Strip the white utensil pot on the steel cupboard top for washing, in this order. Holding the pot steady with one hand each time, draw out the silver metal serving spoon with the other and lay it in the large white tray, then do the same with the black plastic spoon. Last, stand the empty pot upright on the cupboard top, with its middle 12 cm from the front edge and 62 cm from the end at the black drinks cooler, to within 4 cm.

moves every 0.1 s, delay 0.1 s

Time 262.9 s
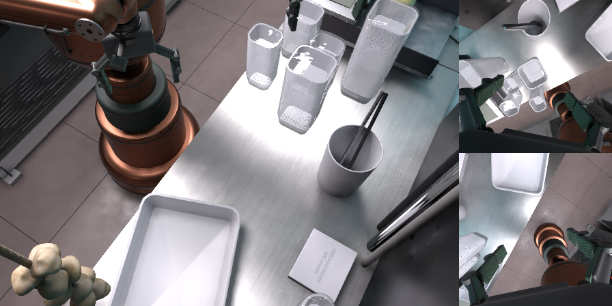C562 R453676387500600500403500477138e366609395 L555658418500600500403500477138e535599505

hold
L500499500
L502499502
L505498504500501499500
L509498507499503499500
R499499501 L512497510499504499500e503503510
L516497513499505498500e504504513
L520497516499506498500e505505514
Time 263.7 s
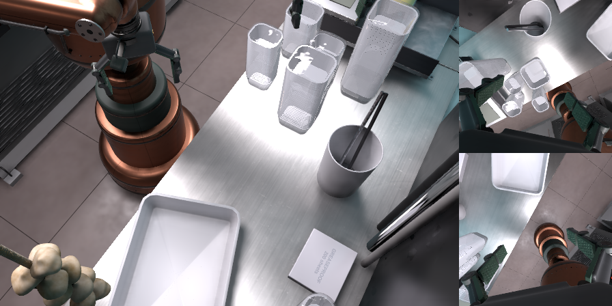C562 R454676387500600500403500477138e367609395 L557658420501600499402501480138e536600507

L523498518499508497500e507509516
L525500520499509498500e508512518
R500500500 L527502521499510498500e510514518
L527504521499512498500e511516518
L527507521500514497500e512519517
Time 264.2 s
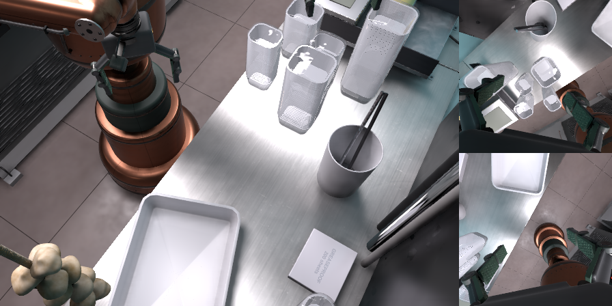C562 R453675388500600500403500477138e366609395 L568657428503600497400503492138e540606516

L525511520500515497500e513522515
L524515518501517498500e513524513
L522518514501518498500
L519520510502520498500
L516522506502522498500e515528500
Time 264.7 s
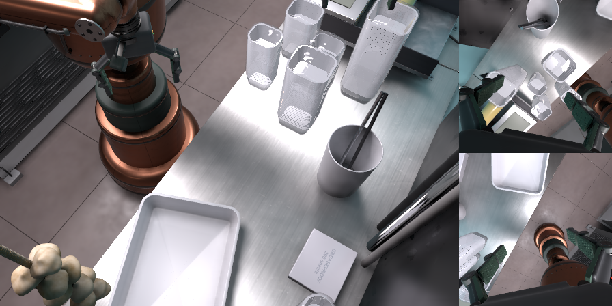C562 R453676387500600500403500477138e366609395 L578662435505600495401506513138e544614521

L512524501503524498500
L508525495503525498500e515531492
L504525489504526498500e514531488
L501523484504527498500e514531482
L497520478504528497500e512528479
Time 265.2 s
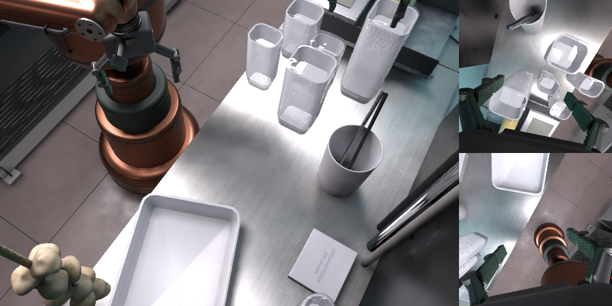C562 R454675388500600500403500477138e366609395 L583672435506600497413507548138e551628518

L494518475504529496500e510524476
L491515472504529496500e508521474
L489511470504528495500e506516472
L487507468504528495500e504511470
L486504468504527494500e502507471
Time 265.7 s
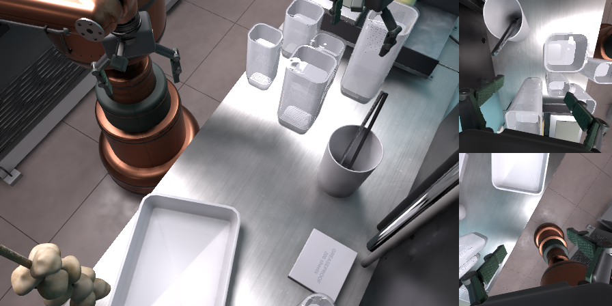C562 R453675388500600500403500477138e367609395 L581679425510600500436506577138e554635510

L485501469504525494500e501505471
L485498470504523494500e500504472
L485496472504522494500e499502473
L486494474504520494500e498500475
L487493477503517494500e498500478
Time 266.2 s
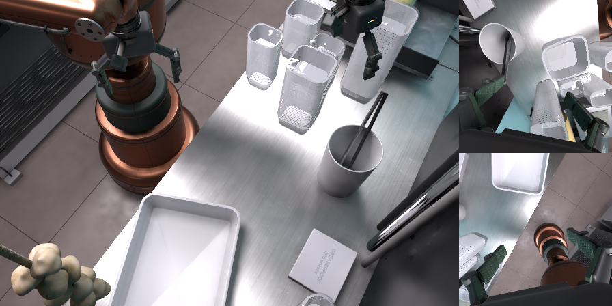C562 R454675387500600500403500477138e367609395 L575679413518598501468505594138e555638498

L489493480503514494500e497497482
L490494484502512495500
L493495488502509496500
L494496492501507498500
hold
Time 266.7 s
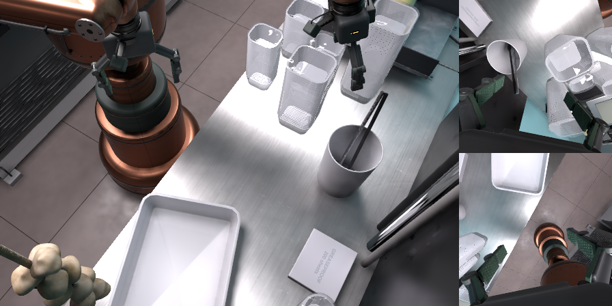C562 R453676387500600500403500477138e367609395 L571677404526597501489502599138e554638490

hold
hold
hold
hold
L501502495500500500460
L503507489500501499460
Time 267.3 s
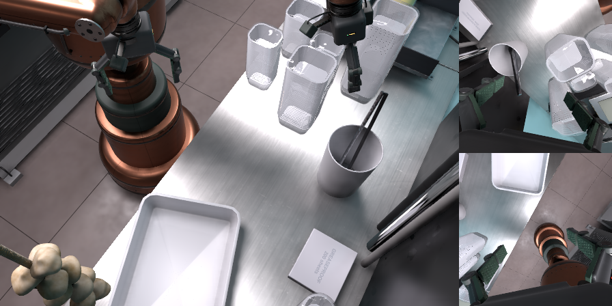C562 R453675387500600500403500477138e367609395 L570677403526596501491502600138e554638489

L506514477500502499460
L508521467501502499460
L511528456501503500460
L513533449501503499460
L514535444500504499460
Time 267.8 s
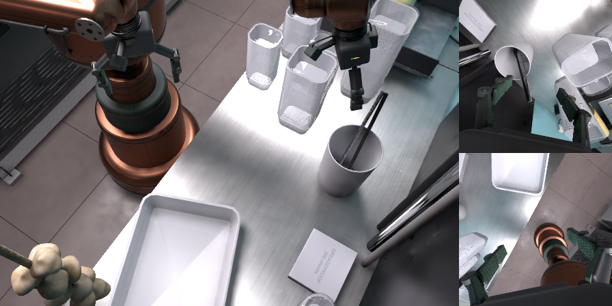C562 R453675387500600500403500477138e366609395 L574685390526596501494500600099e552644476

L514537443500504498460e480520448
L515537442499505498460e476518445
L515536443500505498460e470515443
L514534447500504498468
L512530453499503498500
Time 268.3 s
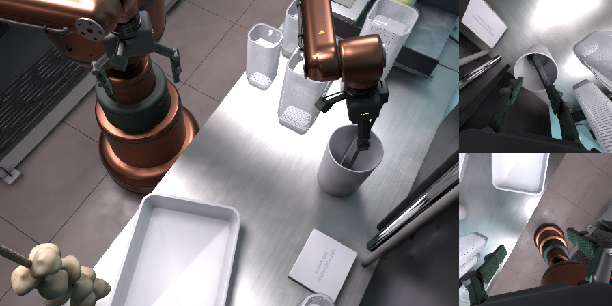C562 R453676388500600500403500477138e367608395 L580699369527596501500499600058e544650457

L510521463499503498500
L507514475
L504507486
hold
hold
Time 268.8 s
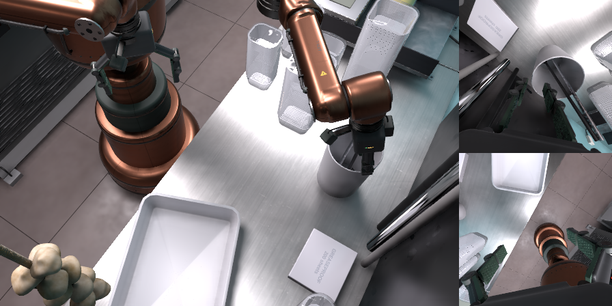C562 R453675387500600500403500477138e367609396 L583707356528596500503499600040e531654439

hold
hold
hold
L499503499500501501486
L497508497500502502500
L496514496500503503500
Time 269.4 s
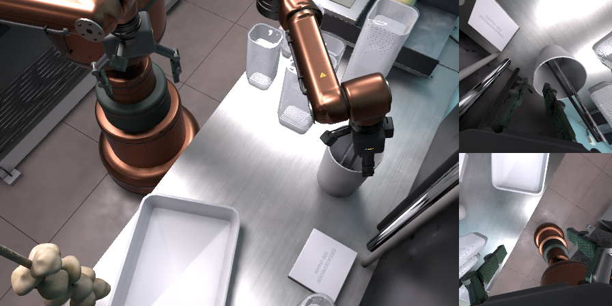C562 R453675387500600500403500477138e367609395 L584707356528596499503500600039e531654439

L495520495500503503500
L496525496
L497528497500502502500
L498528498
L499527499
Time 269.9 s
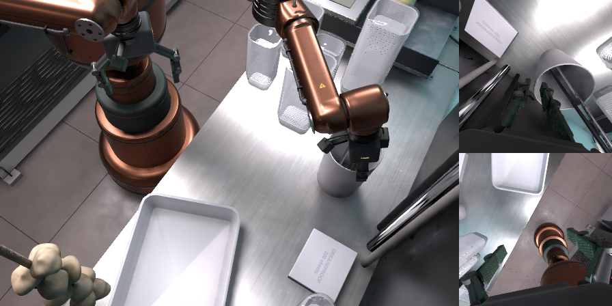C562 R453676387500600500403500477138e367609395 L582717354524597499507500600026e528659436

L499524500
L499520500
L500515500
L500511500499500500474
hold
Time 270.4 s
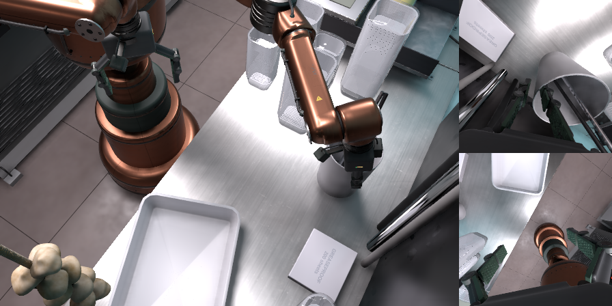C562 R453675387500600500403500477138e367609395 L582725354524597499507500600026e528662436

L500503500
hold
hold
L499500500
hold
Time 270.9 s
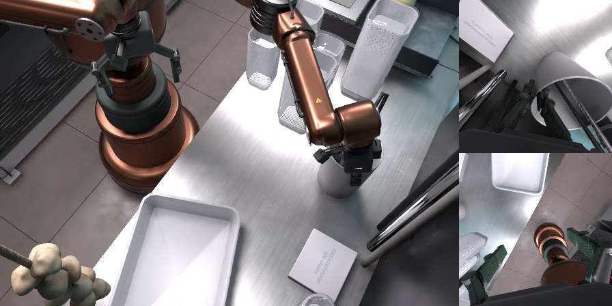C562 R453675388500600500403500477138e367609395 L582727354524597499507500600006e527663436

hold
hold
hold
hold
R500500500500500500460 L500498500
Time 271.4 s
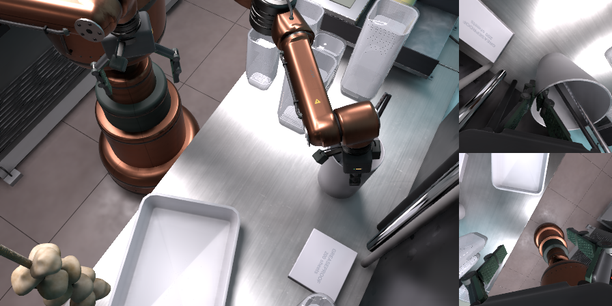C562 R453675387500600500403500477138e367609395 L582727354524597499507499600005e528663436

R500500500500500500460 L498495500
R500500501500500500460 L493492500
R499499501500500500460 L485490501499499501500
R499499501500500500460 L473490503500497500500
R498499501500500500460 L463490504501495500500e511497512
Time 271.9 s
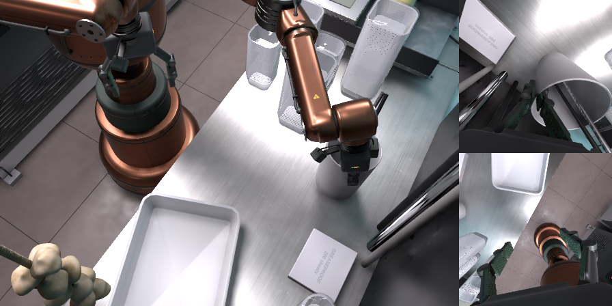C562 R454676387500600500403500477105e367609395 L578725354524597497506502600005e532663441

R499499501500500500460 L453491504501494500500e510498511
R499500500500500500460 L451493505501493501500e507500507
R499500501500500500460 L454496506501490501500e504501505
R499500500500500500460 L461497507501487501500e501501501
R499499501500500500467 L470498509502483501500e498500498
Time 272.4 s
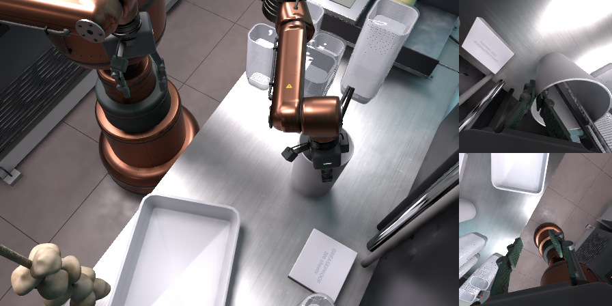C562 R454676387500600501403500477060e367609395 L560724356523597499494502600005e536664446

L479497510502480501500
R502500499501501498500 L485497511502477500500
R505502497503502496500 L490497511502476500500
R511504494506505494500 L491498512501475500500
R515506492509507491500 L492498511501475500500
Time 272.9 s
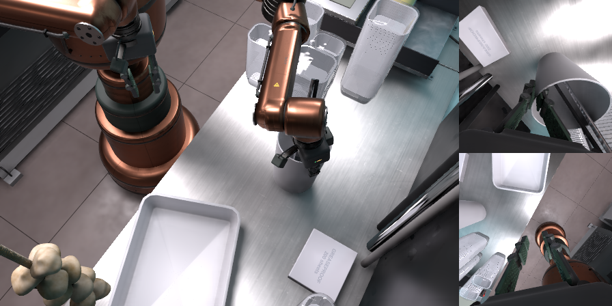C562 R455676387503600503402504479036e366611394 L554723360522597507463502593005e535664445

R521508489513509489500 L492498512501475501500
R525510488515510486500 L492498512502475501500
R527511486516511485500 L492498512502475501500
R528511485516511484500 L492498512502475501500
R528510485517511484500 L492497512501475501500
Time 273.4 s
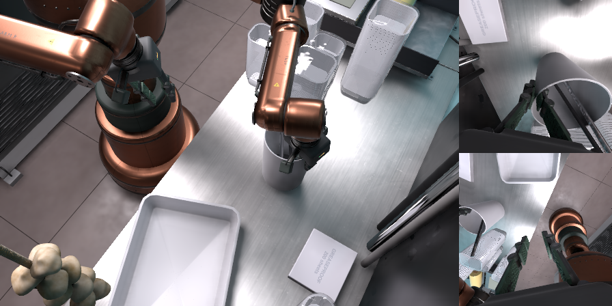C562 R465680381522595522403524496036e366624389 L551724364517597514432501574005e535666444

R529510485517512484500 L493497512501475501500e500499500
R529510486517512484500 L493497512501476501500e502493501
R529510485516512484500 L492498512502476501500e502489502
R528510485516512484500 L492497511501475501500e503489502
R528510486516512484500 L492497511501475501500e503488502
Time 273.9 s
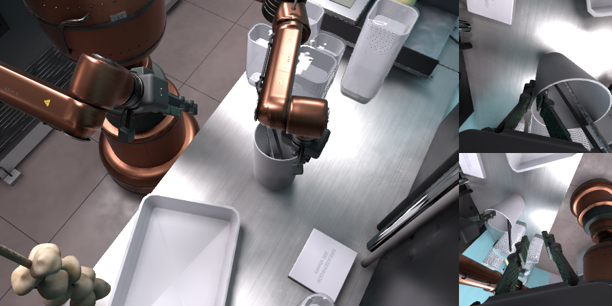C562 R478684375546580538411542519036e367640386 L548724369511597519411501545005e536664446

R528511486516511484500 L492497511501475501500e504490505
R529512488515511485500 L493498511501476501500e504494505
R528516493512509488500 L493501510501479501500e503499504
R528519499509507491500 L494503509501483502500e503502504
R525522505506505494500 L496505507501488502500e502503504
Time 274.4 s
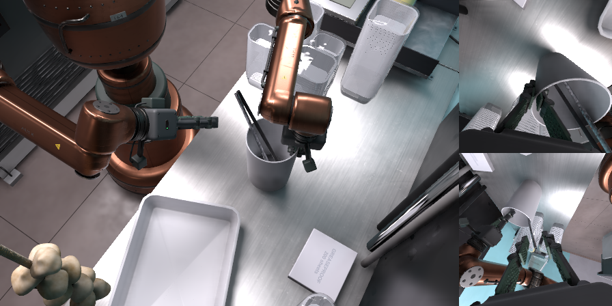C562 R488689371564563544423551539036e369654385 L546724372505597522401501517005e538662448

R523523509 L497506504500493502500
R517519509 L498505502
R512514508 L498504501500499502500
hold
hold
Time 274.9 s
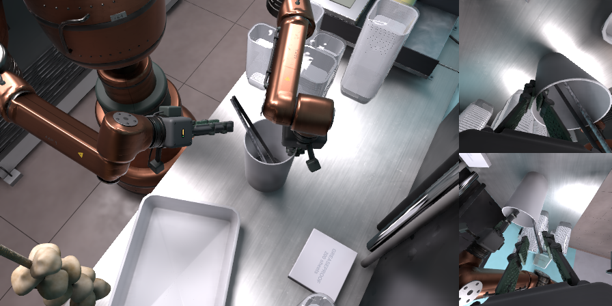C562 R496697374568558544427552543036e375663387 L545727374501597523400499508005e538663448

L499501500
hold
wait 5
R502500502499499500500
R505501505498498501500
R510503509497497502500
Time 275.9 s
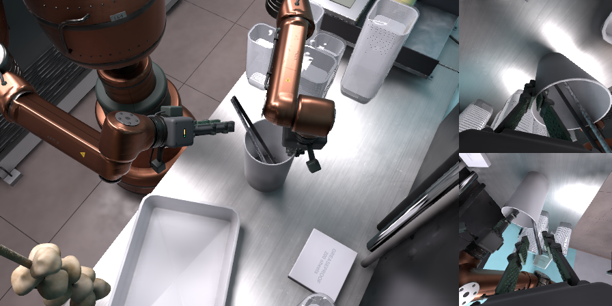C562 R497698374568559544427553543036e375663387 L545727374501597523400499509005e538663448

R515506511496496503496
R519510514496496503500
R520512515496496503500
R519513514
R516512511
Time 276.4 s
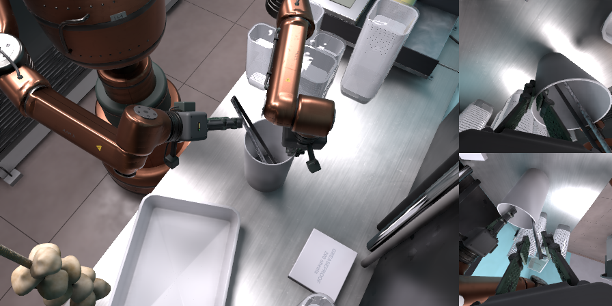C562 R503701379563563545422552536032e386662392 L545727374501597523400499509005e538663448

R511510508
R507507506500500500468
R504505504
hold
hold
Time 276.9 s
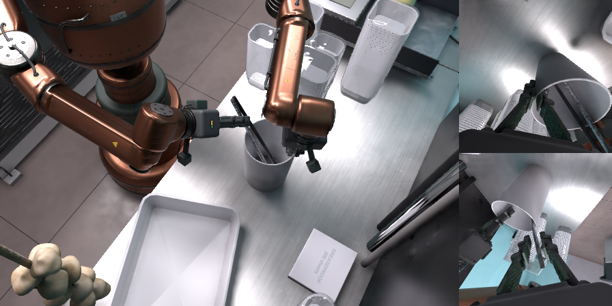C562 R507705382562564545422551535021e389663394 L545727374501597523400499509005e538663448

hold
hold
R498496502
R497492503
R494482506
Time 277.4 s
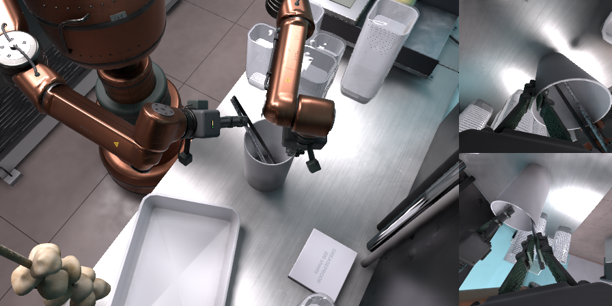C562 R508705383562564545422551535009e388663393 L545727374501597523400499509005e538663448

R491472508
R488459511
R486447513e476466489
R485438515
R485434516
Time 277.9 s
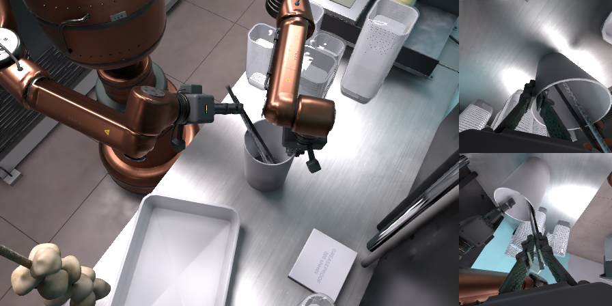C562 R504690386563564544422552536009e380653389 L545727374501597523400499509005e538663448

R485431516
R485431516
R485434513499500500500
R485442508497500500500
R485455497493501501500
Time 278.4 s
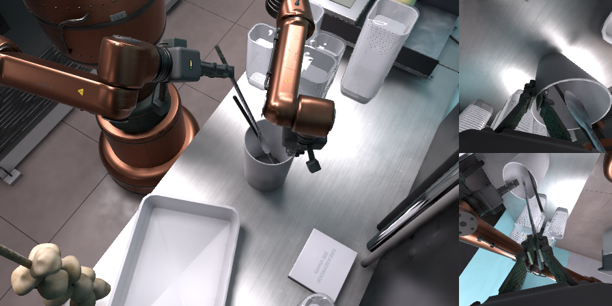C562 R498666392562564544422551535009e375640388 L545727374501597523400499509005e538663448

R485471485489502503500
R485488471484503504500
R486502462480504505500
R486514456478504505500e491477504
R487524455478504506500e492484503
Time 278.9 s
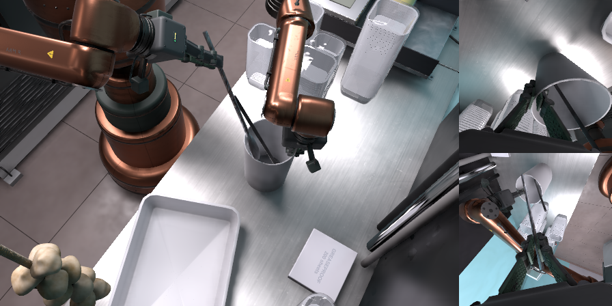C562 R492655383561574528421554528009e370626390 L545727374501597523400499509005e538663448

R487534456478504506500e491490501
R487544457479504505500e491497498
R488552459480504505500e491502497
R488557461481504505500e493507496
R488559462481504505500e495509496
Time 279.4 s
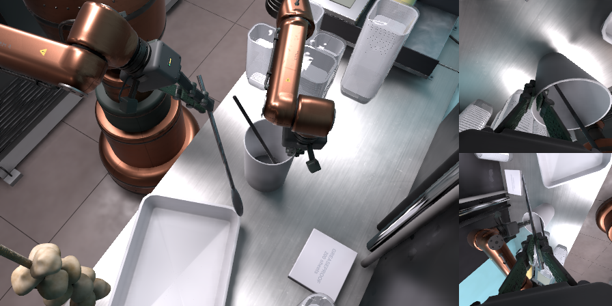C562 R488669367556583504418555517009e368624389 L545727374501597523400499509005e538663448

R488561463482504505500e498511496
R488561463482503505500e500511497
R489561463482503505500e505509499
R489560463481503505500e508509500
R489560463481504505500
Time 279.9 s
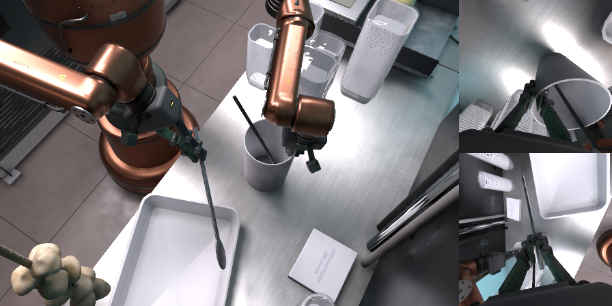C562 R483697350549584477415552507009e368629388 L545727374501597523400499509005e538663448

R489560463481504505500
R489561463482504505500
R488561462482504505500
R489560463482503505500
R490554466483503504500
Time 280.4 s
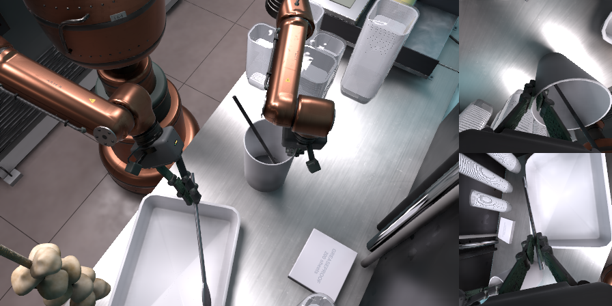C562 R479722334542578454411546498009e376636389 L545727374501597523400499509005e538663448

R491547471484503503500
R493536477488503503500
R495525484491502502500
R497513491
R498506496
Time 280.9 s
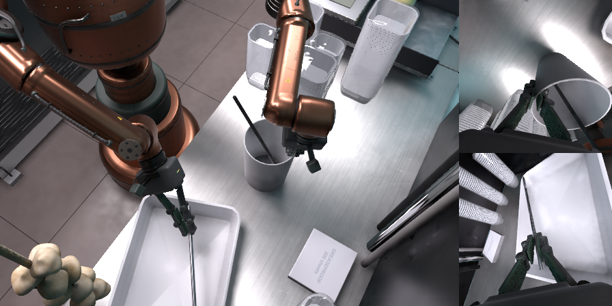C562 R476739324537570439409542493009e385644391 L545727374501597523400498509005e538663448

hold
hold
hold
R500503500
R500507500499500500500
R500515501
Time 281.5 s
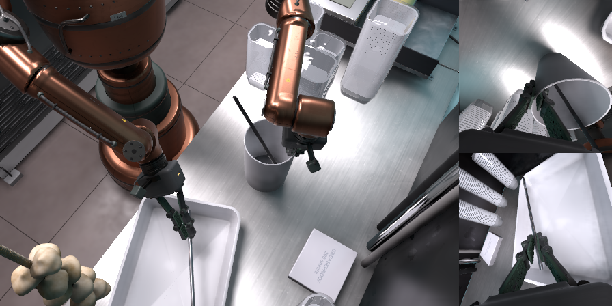C562 R475740323537570438409542493009e385645392 L545727374501597523400499509005e538663448

R501521501
R501526502
R501528502
R500526502
R501522501
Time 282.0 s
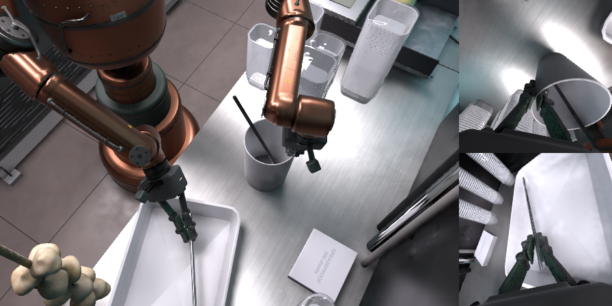C562 R476749324537569438409541493009e388651392 L545727374501597523400499509005e538663448

R500515501
R500509500500501501516
R500505500
hold
R500502501500500500500
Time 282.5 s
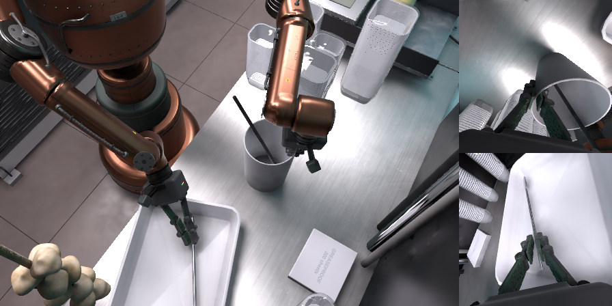C562 R476755324536570438409541493018e390656393 L545727374501597523400499509005e538663448

hold
hold
hold
hold
hold
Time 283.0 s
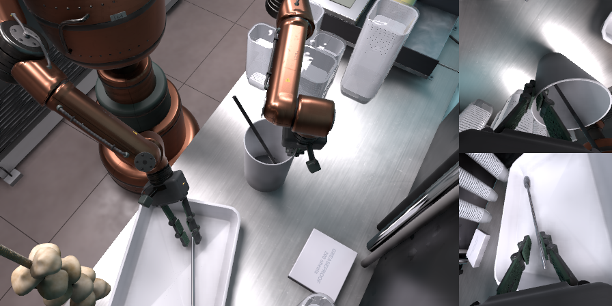C562 R476756324536570438409541493025e390656393 L545727374501597523400499509005e538663448

hold
hold
R499493500
R499486500
R500474502501500499500e495478497
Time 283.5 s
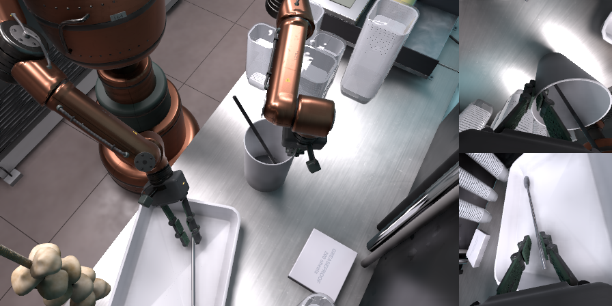C562 R476755324536570438409541493025e389656393 L545727374501597523400499509005e538663448

R501465505503499499511e491470496
R503458510507499498500e484469493
R505456516511498497500
R507459524515498495500
R509461529519497493500
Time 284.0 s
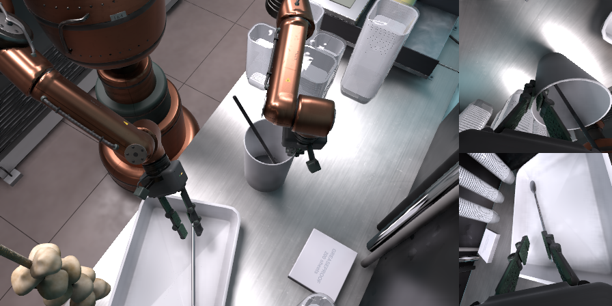C562 R477742326537573442410543495036e385645391 L545727374501597523400498509005e538663448

R510464533521497493500
R511466533523496492500
R511466534523496492500
R511466534523496492500
R511466535523496492500
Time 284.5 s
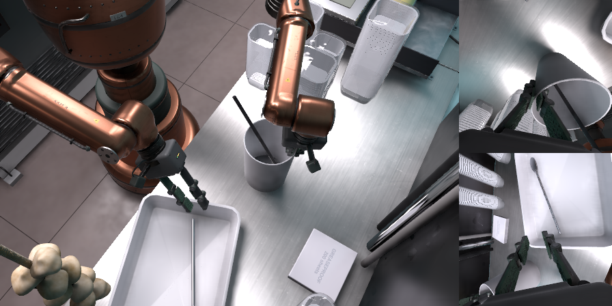C562 R481726340547582469415552507036e371644386 L545727374501597523400499509005e538663448

R511466535523496492500
R511467535523496492500
R511466534523496492500
R511466534523496492500
R510466534523496492500
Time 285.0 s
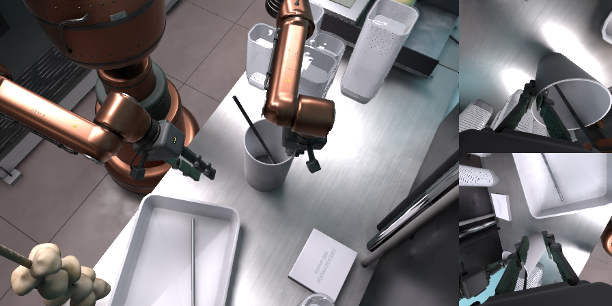C562 R486712354557582498420556520036e366649385 L545727374501597523400499509005e538663448

R511466535523496492500
R511466535523497492500
R511467534523497492500
R511469533522497493500
R513476531519497494500
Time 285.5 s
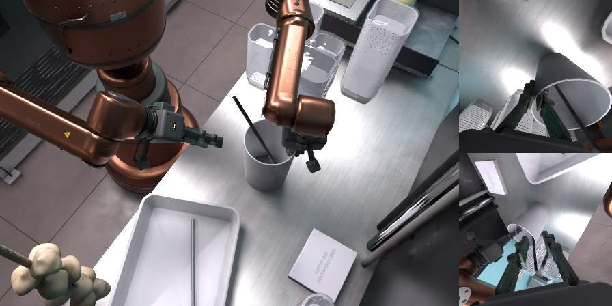C562 R490700367564573523424556533036e367653385 L545727374501597523400499509005e538663448

R516485529515497495500
R519496525511498496500
R519504520507499497500
R516507514
R512507509
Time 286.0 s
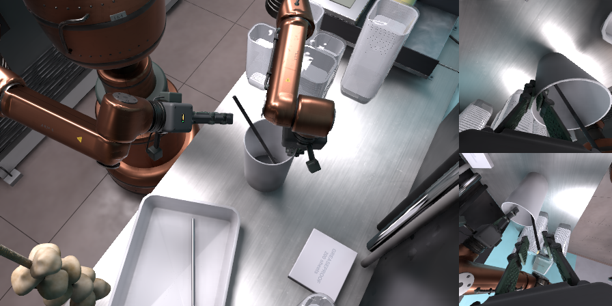C562 R496694378567562540426553542036e372659386 L545727374501597523400499509005e538663448

R507505506
hold
hold
hold
hold
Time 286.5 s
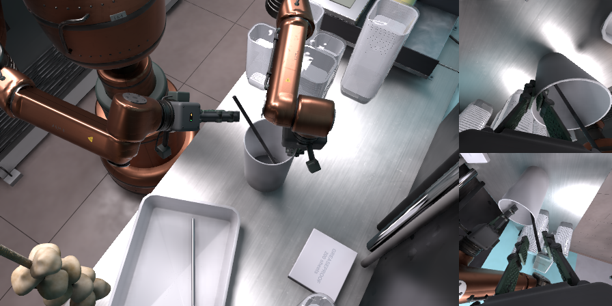C562 R500696381568561541427553542036e374661387 L545727374501597523400499509005e538663448

R501502501
R504504502500500500496
R508507505
R511510507
R515513509
R517516510
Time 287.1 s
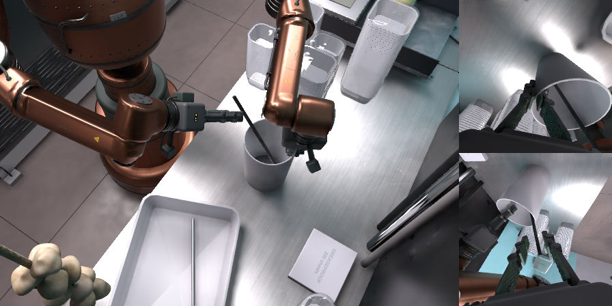C562 R503699382568561541426553542032e377662388 L545727374501597523400499509005e538663448

R518516511
R516514509
R512511508
R508507505500500499468
R505504503
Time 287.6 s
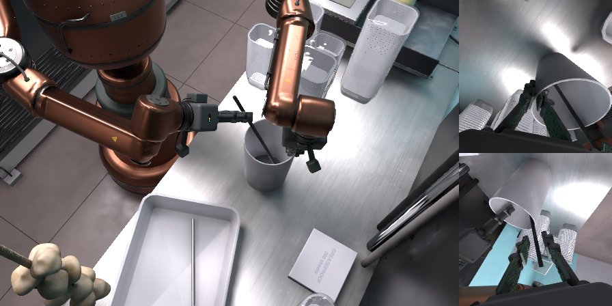C562 R509705386568561541426553542031e383666391 L545727374501597523400498509005e538663448

hold
R501501501
hold
hold
hold
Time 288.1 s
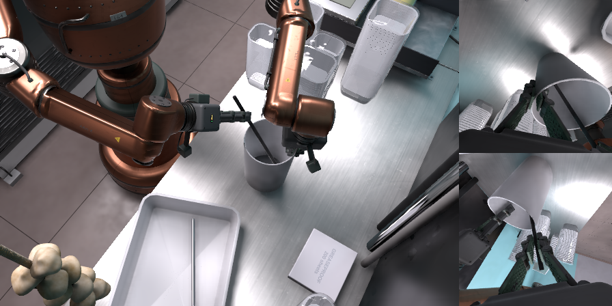C562 R510706386568561541427553542009e383666391 L545727374501597523400499509005e538663448

hold
R498497501
R496493502e494491496
R493483504e489485494
R489472506e484480492
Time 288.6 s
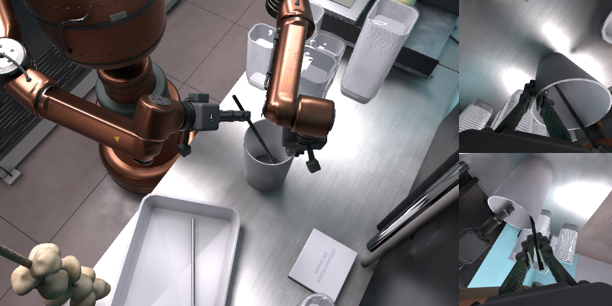C562 R509704387568561541427553542009e382664390 L545727374501597523400498509005e538663448

R486459507
R483449507500500500500
R481440507
R480435507
R480432507
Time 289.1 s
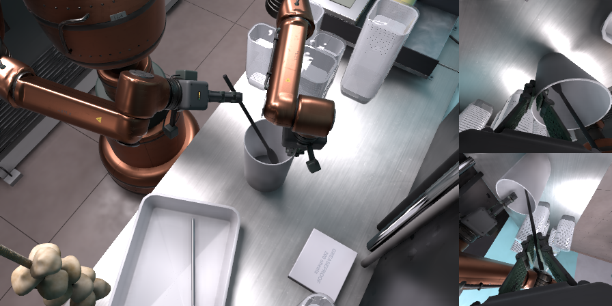C562 R502684389568561540427553543009e374652387 L545727374501597523400498509005e538663448

R479432507
R479435506499500501500
R480440503498500501500
R481451497495500503500
R482465490492500505500
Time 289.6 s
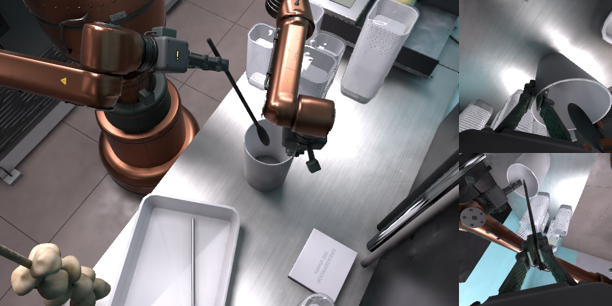C562 R494658391567563539426553542009e367636386 L545727374501597523400499509005e538663448

R483482481487500508500e499464508
R483496474484500510500e501464510
R483505469481500512500e503467511
R483511466480501513500e506471511
R483518465479501513500e506478509
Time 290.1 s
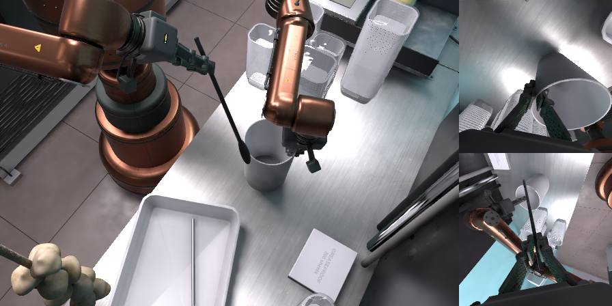C562 R487656381557578523419550530009e368623390 L545727374501597523400499509005e538663448

R484526466479501513500
R484537466479501513500
R484545466479501513500
R483553466480501513500
R484557467480501513500
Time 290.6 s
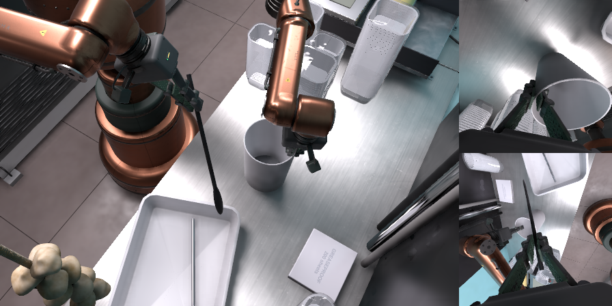C562 R481671367542591498411542518009e370619392 L545727374501597523400498509005e538663448

R484560467480501513500
R484561468480501512500
R484561468480501512500
R483560467480500512500e519505504
R483561468480500513500
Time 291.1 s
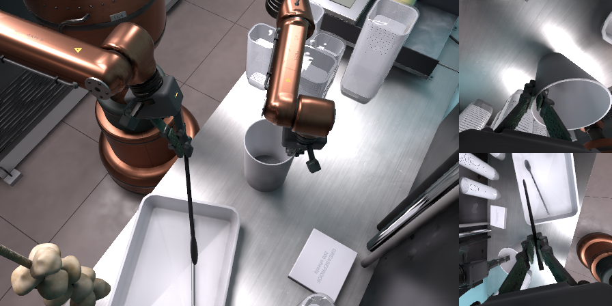C562 R475696353526592471405529509009e375621392 L545727374501597523400499509005e538663448

R484560467480501513500
R484560468480501513500
R484560467480501512500
R484560467479501512500
R484559468480500512500
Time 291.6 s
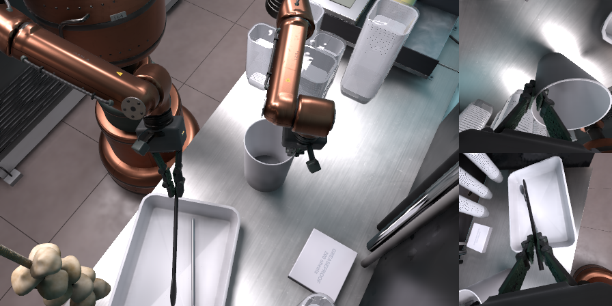C562 R468722339509584446401513504009e387628395 L545727374501597523400498509005e538663448

R486555471481500511500
R488548475484500510500
R491537481487501508500
R493526487491501506500
R496514493494501503500
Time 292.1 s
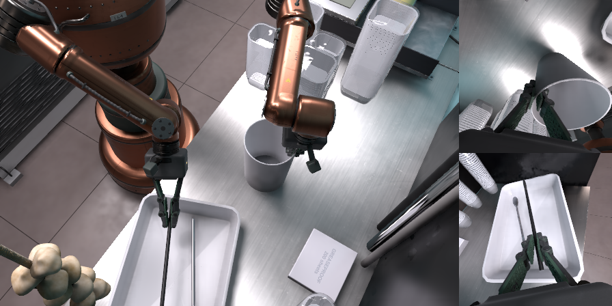C562 R464740329498571430400501503009e398642399 L545727374500597523400498509005e538663448

R497506497
hold
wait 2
R500500500
hold
hold
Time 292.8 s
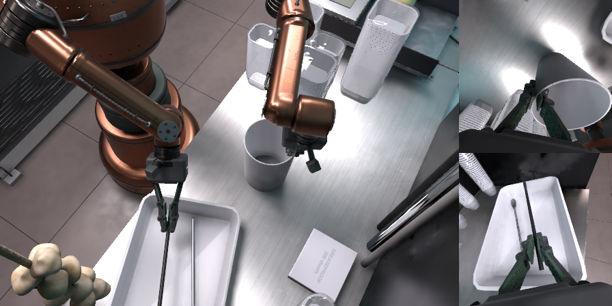C562 R463742328497569428400500504009e399644400 L545727374500597523400498509005e538663448

R500503501
R500507501
R499515500
R499521500
R499527500
R499528499
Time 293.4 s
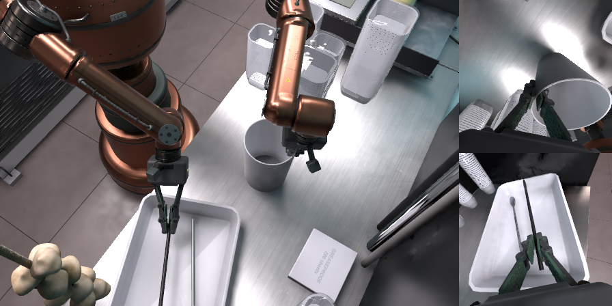C562 R463747328497570428400500504009e401649400 L545727374500597523400498509005e538663448

R499526499
R500522500
R500515501
R500510501500500500516
hold
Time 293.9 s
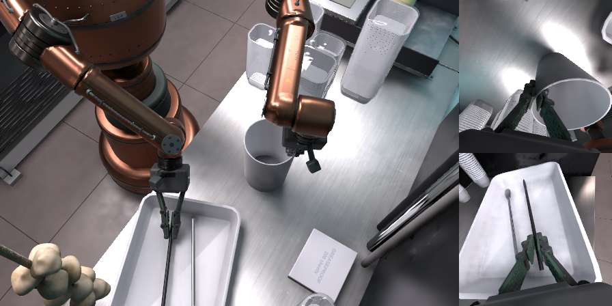C562 R463756328497569428400500504009e402656401 L545727374500597523400498509005e538663448

R499503500
hold
hold
hold
R500499500
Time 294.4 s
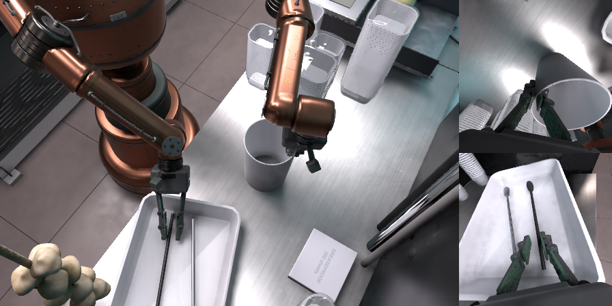C562 R463758328497569428400500504025e402658402 L545727374501597523400498509005e538663448

hold
hold
R500495500 L500498500
R499488500 L499495501499499500500
R498475500 L496492504499497500500
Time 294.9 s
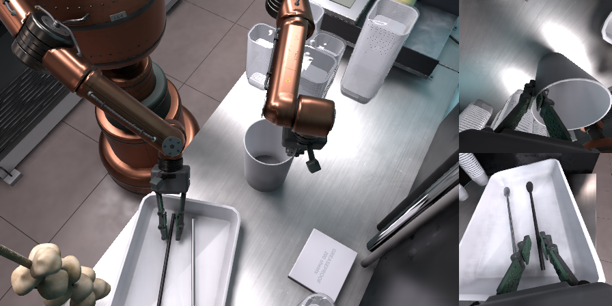C562 R463757328497569428400500504025e402657401 L545727374501597523400499509005e538663448

R497463501500500500539 L491488509499494500500e509491512
R492451502 L483487517500490501500e512490516
R485443502 L476488525500486501500e516491522
R475440502 L469492531500481501500e519493530
R467441502e470436495 L464496536501478501500
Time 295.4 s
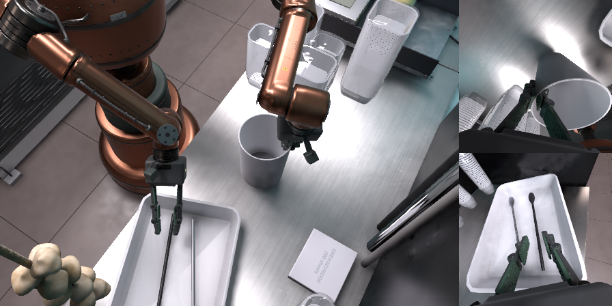C562 R461743328497569428400500503039e398643399 L541724378499598522400500499005e542661453

R464446503 L461497539501476502500
R464453503 L460498540501475502500
R470464503 L462499538500476502500
R477474501 L465501535501478502500
R486484501 L471504528501482502500
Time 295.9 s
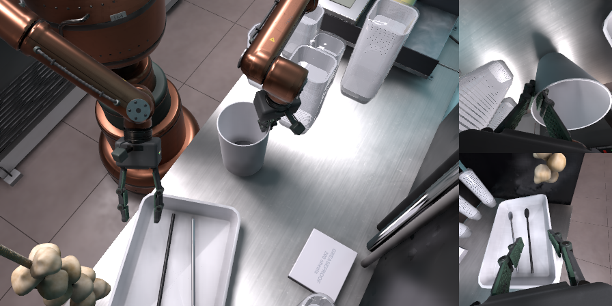C562 R447721329498569428400500503064e384618398 L524724394492598520407500464005e550659470

L478506521501487502500
R497497500 L486508514500492502500
L493508507
L497506503
L499505500499499500528
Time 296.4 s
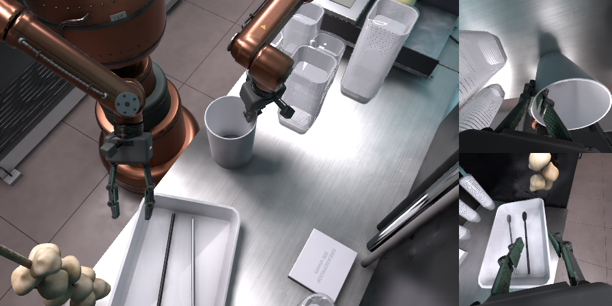C562 R445718329497569428400500503064e383617398 L517727401488597519413499450005e552659475

L499505500
hold
hold
L500501501
hold
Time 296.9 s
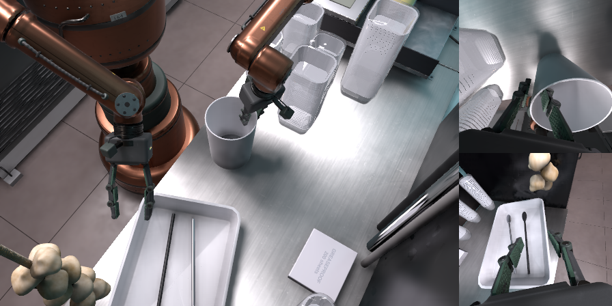C562 R445718329497569428400500504064e383617398 L517728401488598518414499449034e552659475

hold
hold
L500494500500500500530
L500488500
L500476500
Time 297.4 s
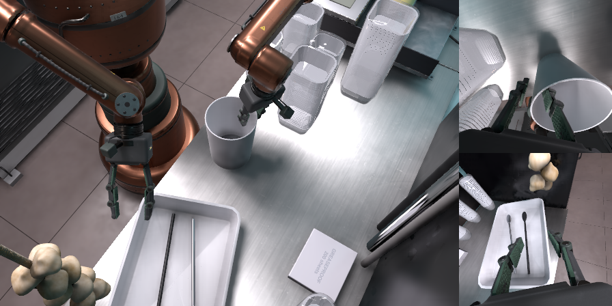C562 R445718329497569428400500504064e383617398 L517728402488598518414499449039e552659475

L499466500
L499455499
L499449500
L499449500
L499454500
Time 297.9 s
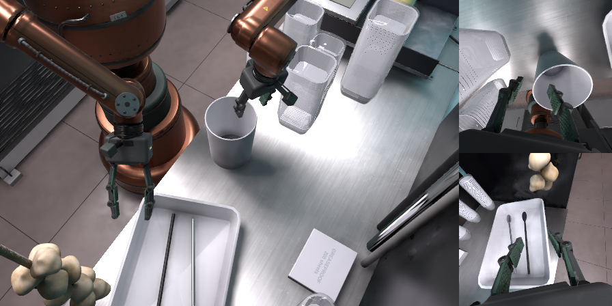C562 R445718329497569428400500504064e383617398 L517710401488598518414499449064e552652475

L500464500
L500474500
L500485500501500500500
hold
hold
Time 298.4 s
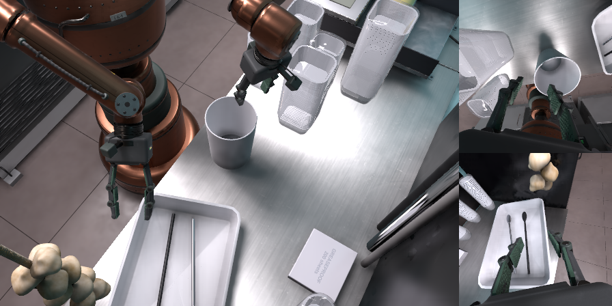C562 R445718329497569428400500504064e383617398 L517700401488598518414499449064e552648474

hold
hold
hold
hold
hold
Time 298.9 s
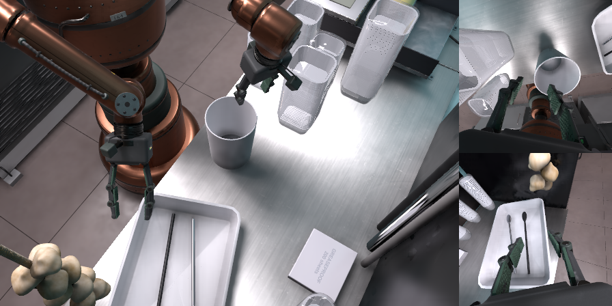C562 R445718329497569428400500504064e383617398 L517700401488597519414499449064e551648474

hold
hold
L499499501
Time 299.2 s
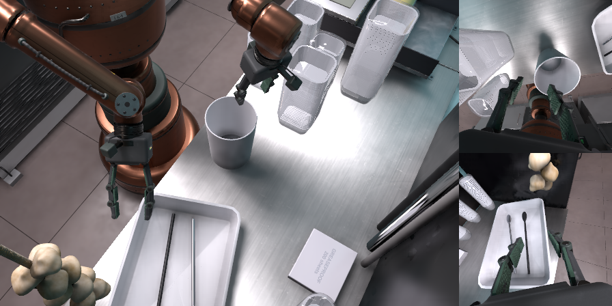C562 R445718329497569428400500504064e383617398 L517700401488598519414499449064e551648474

done
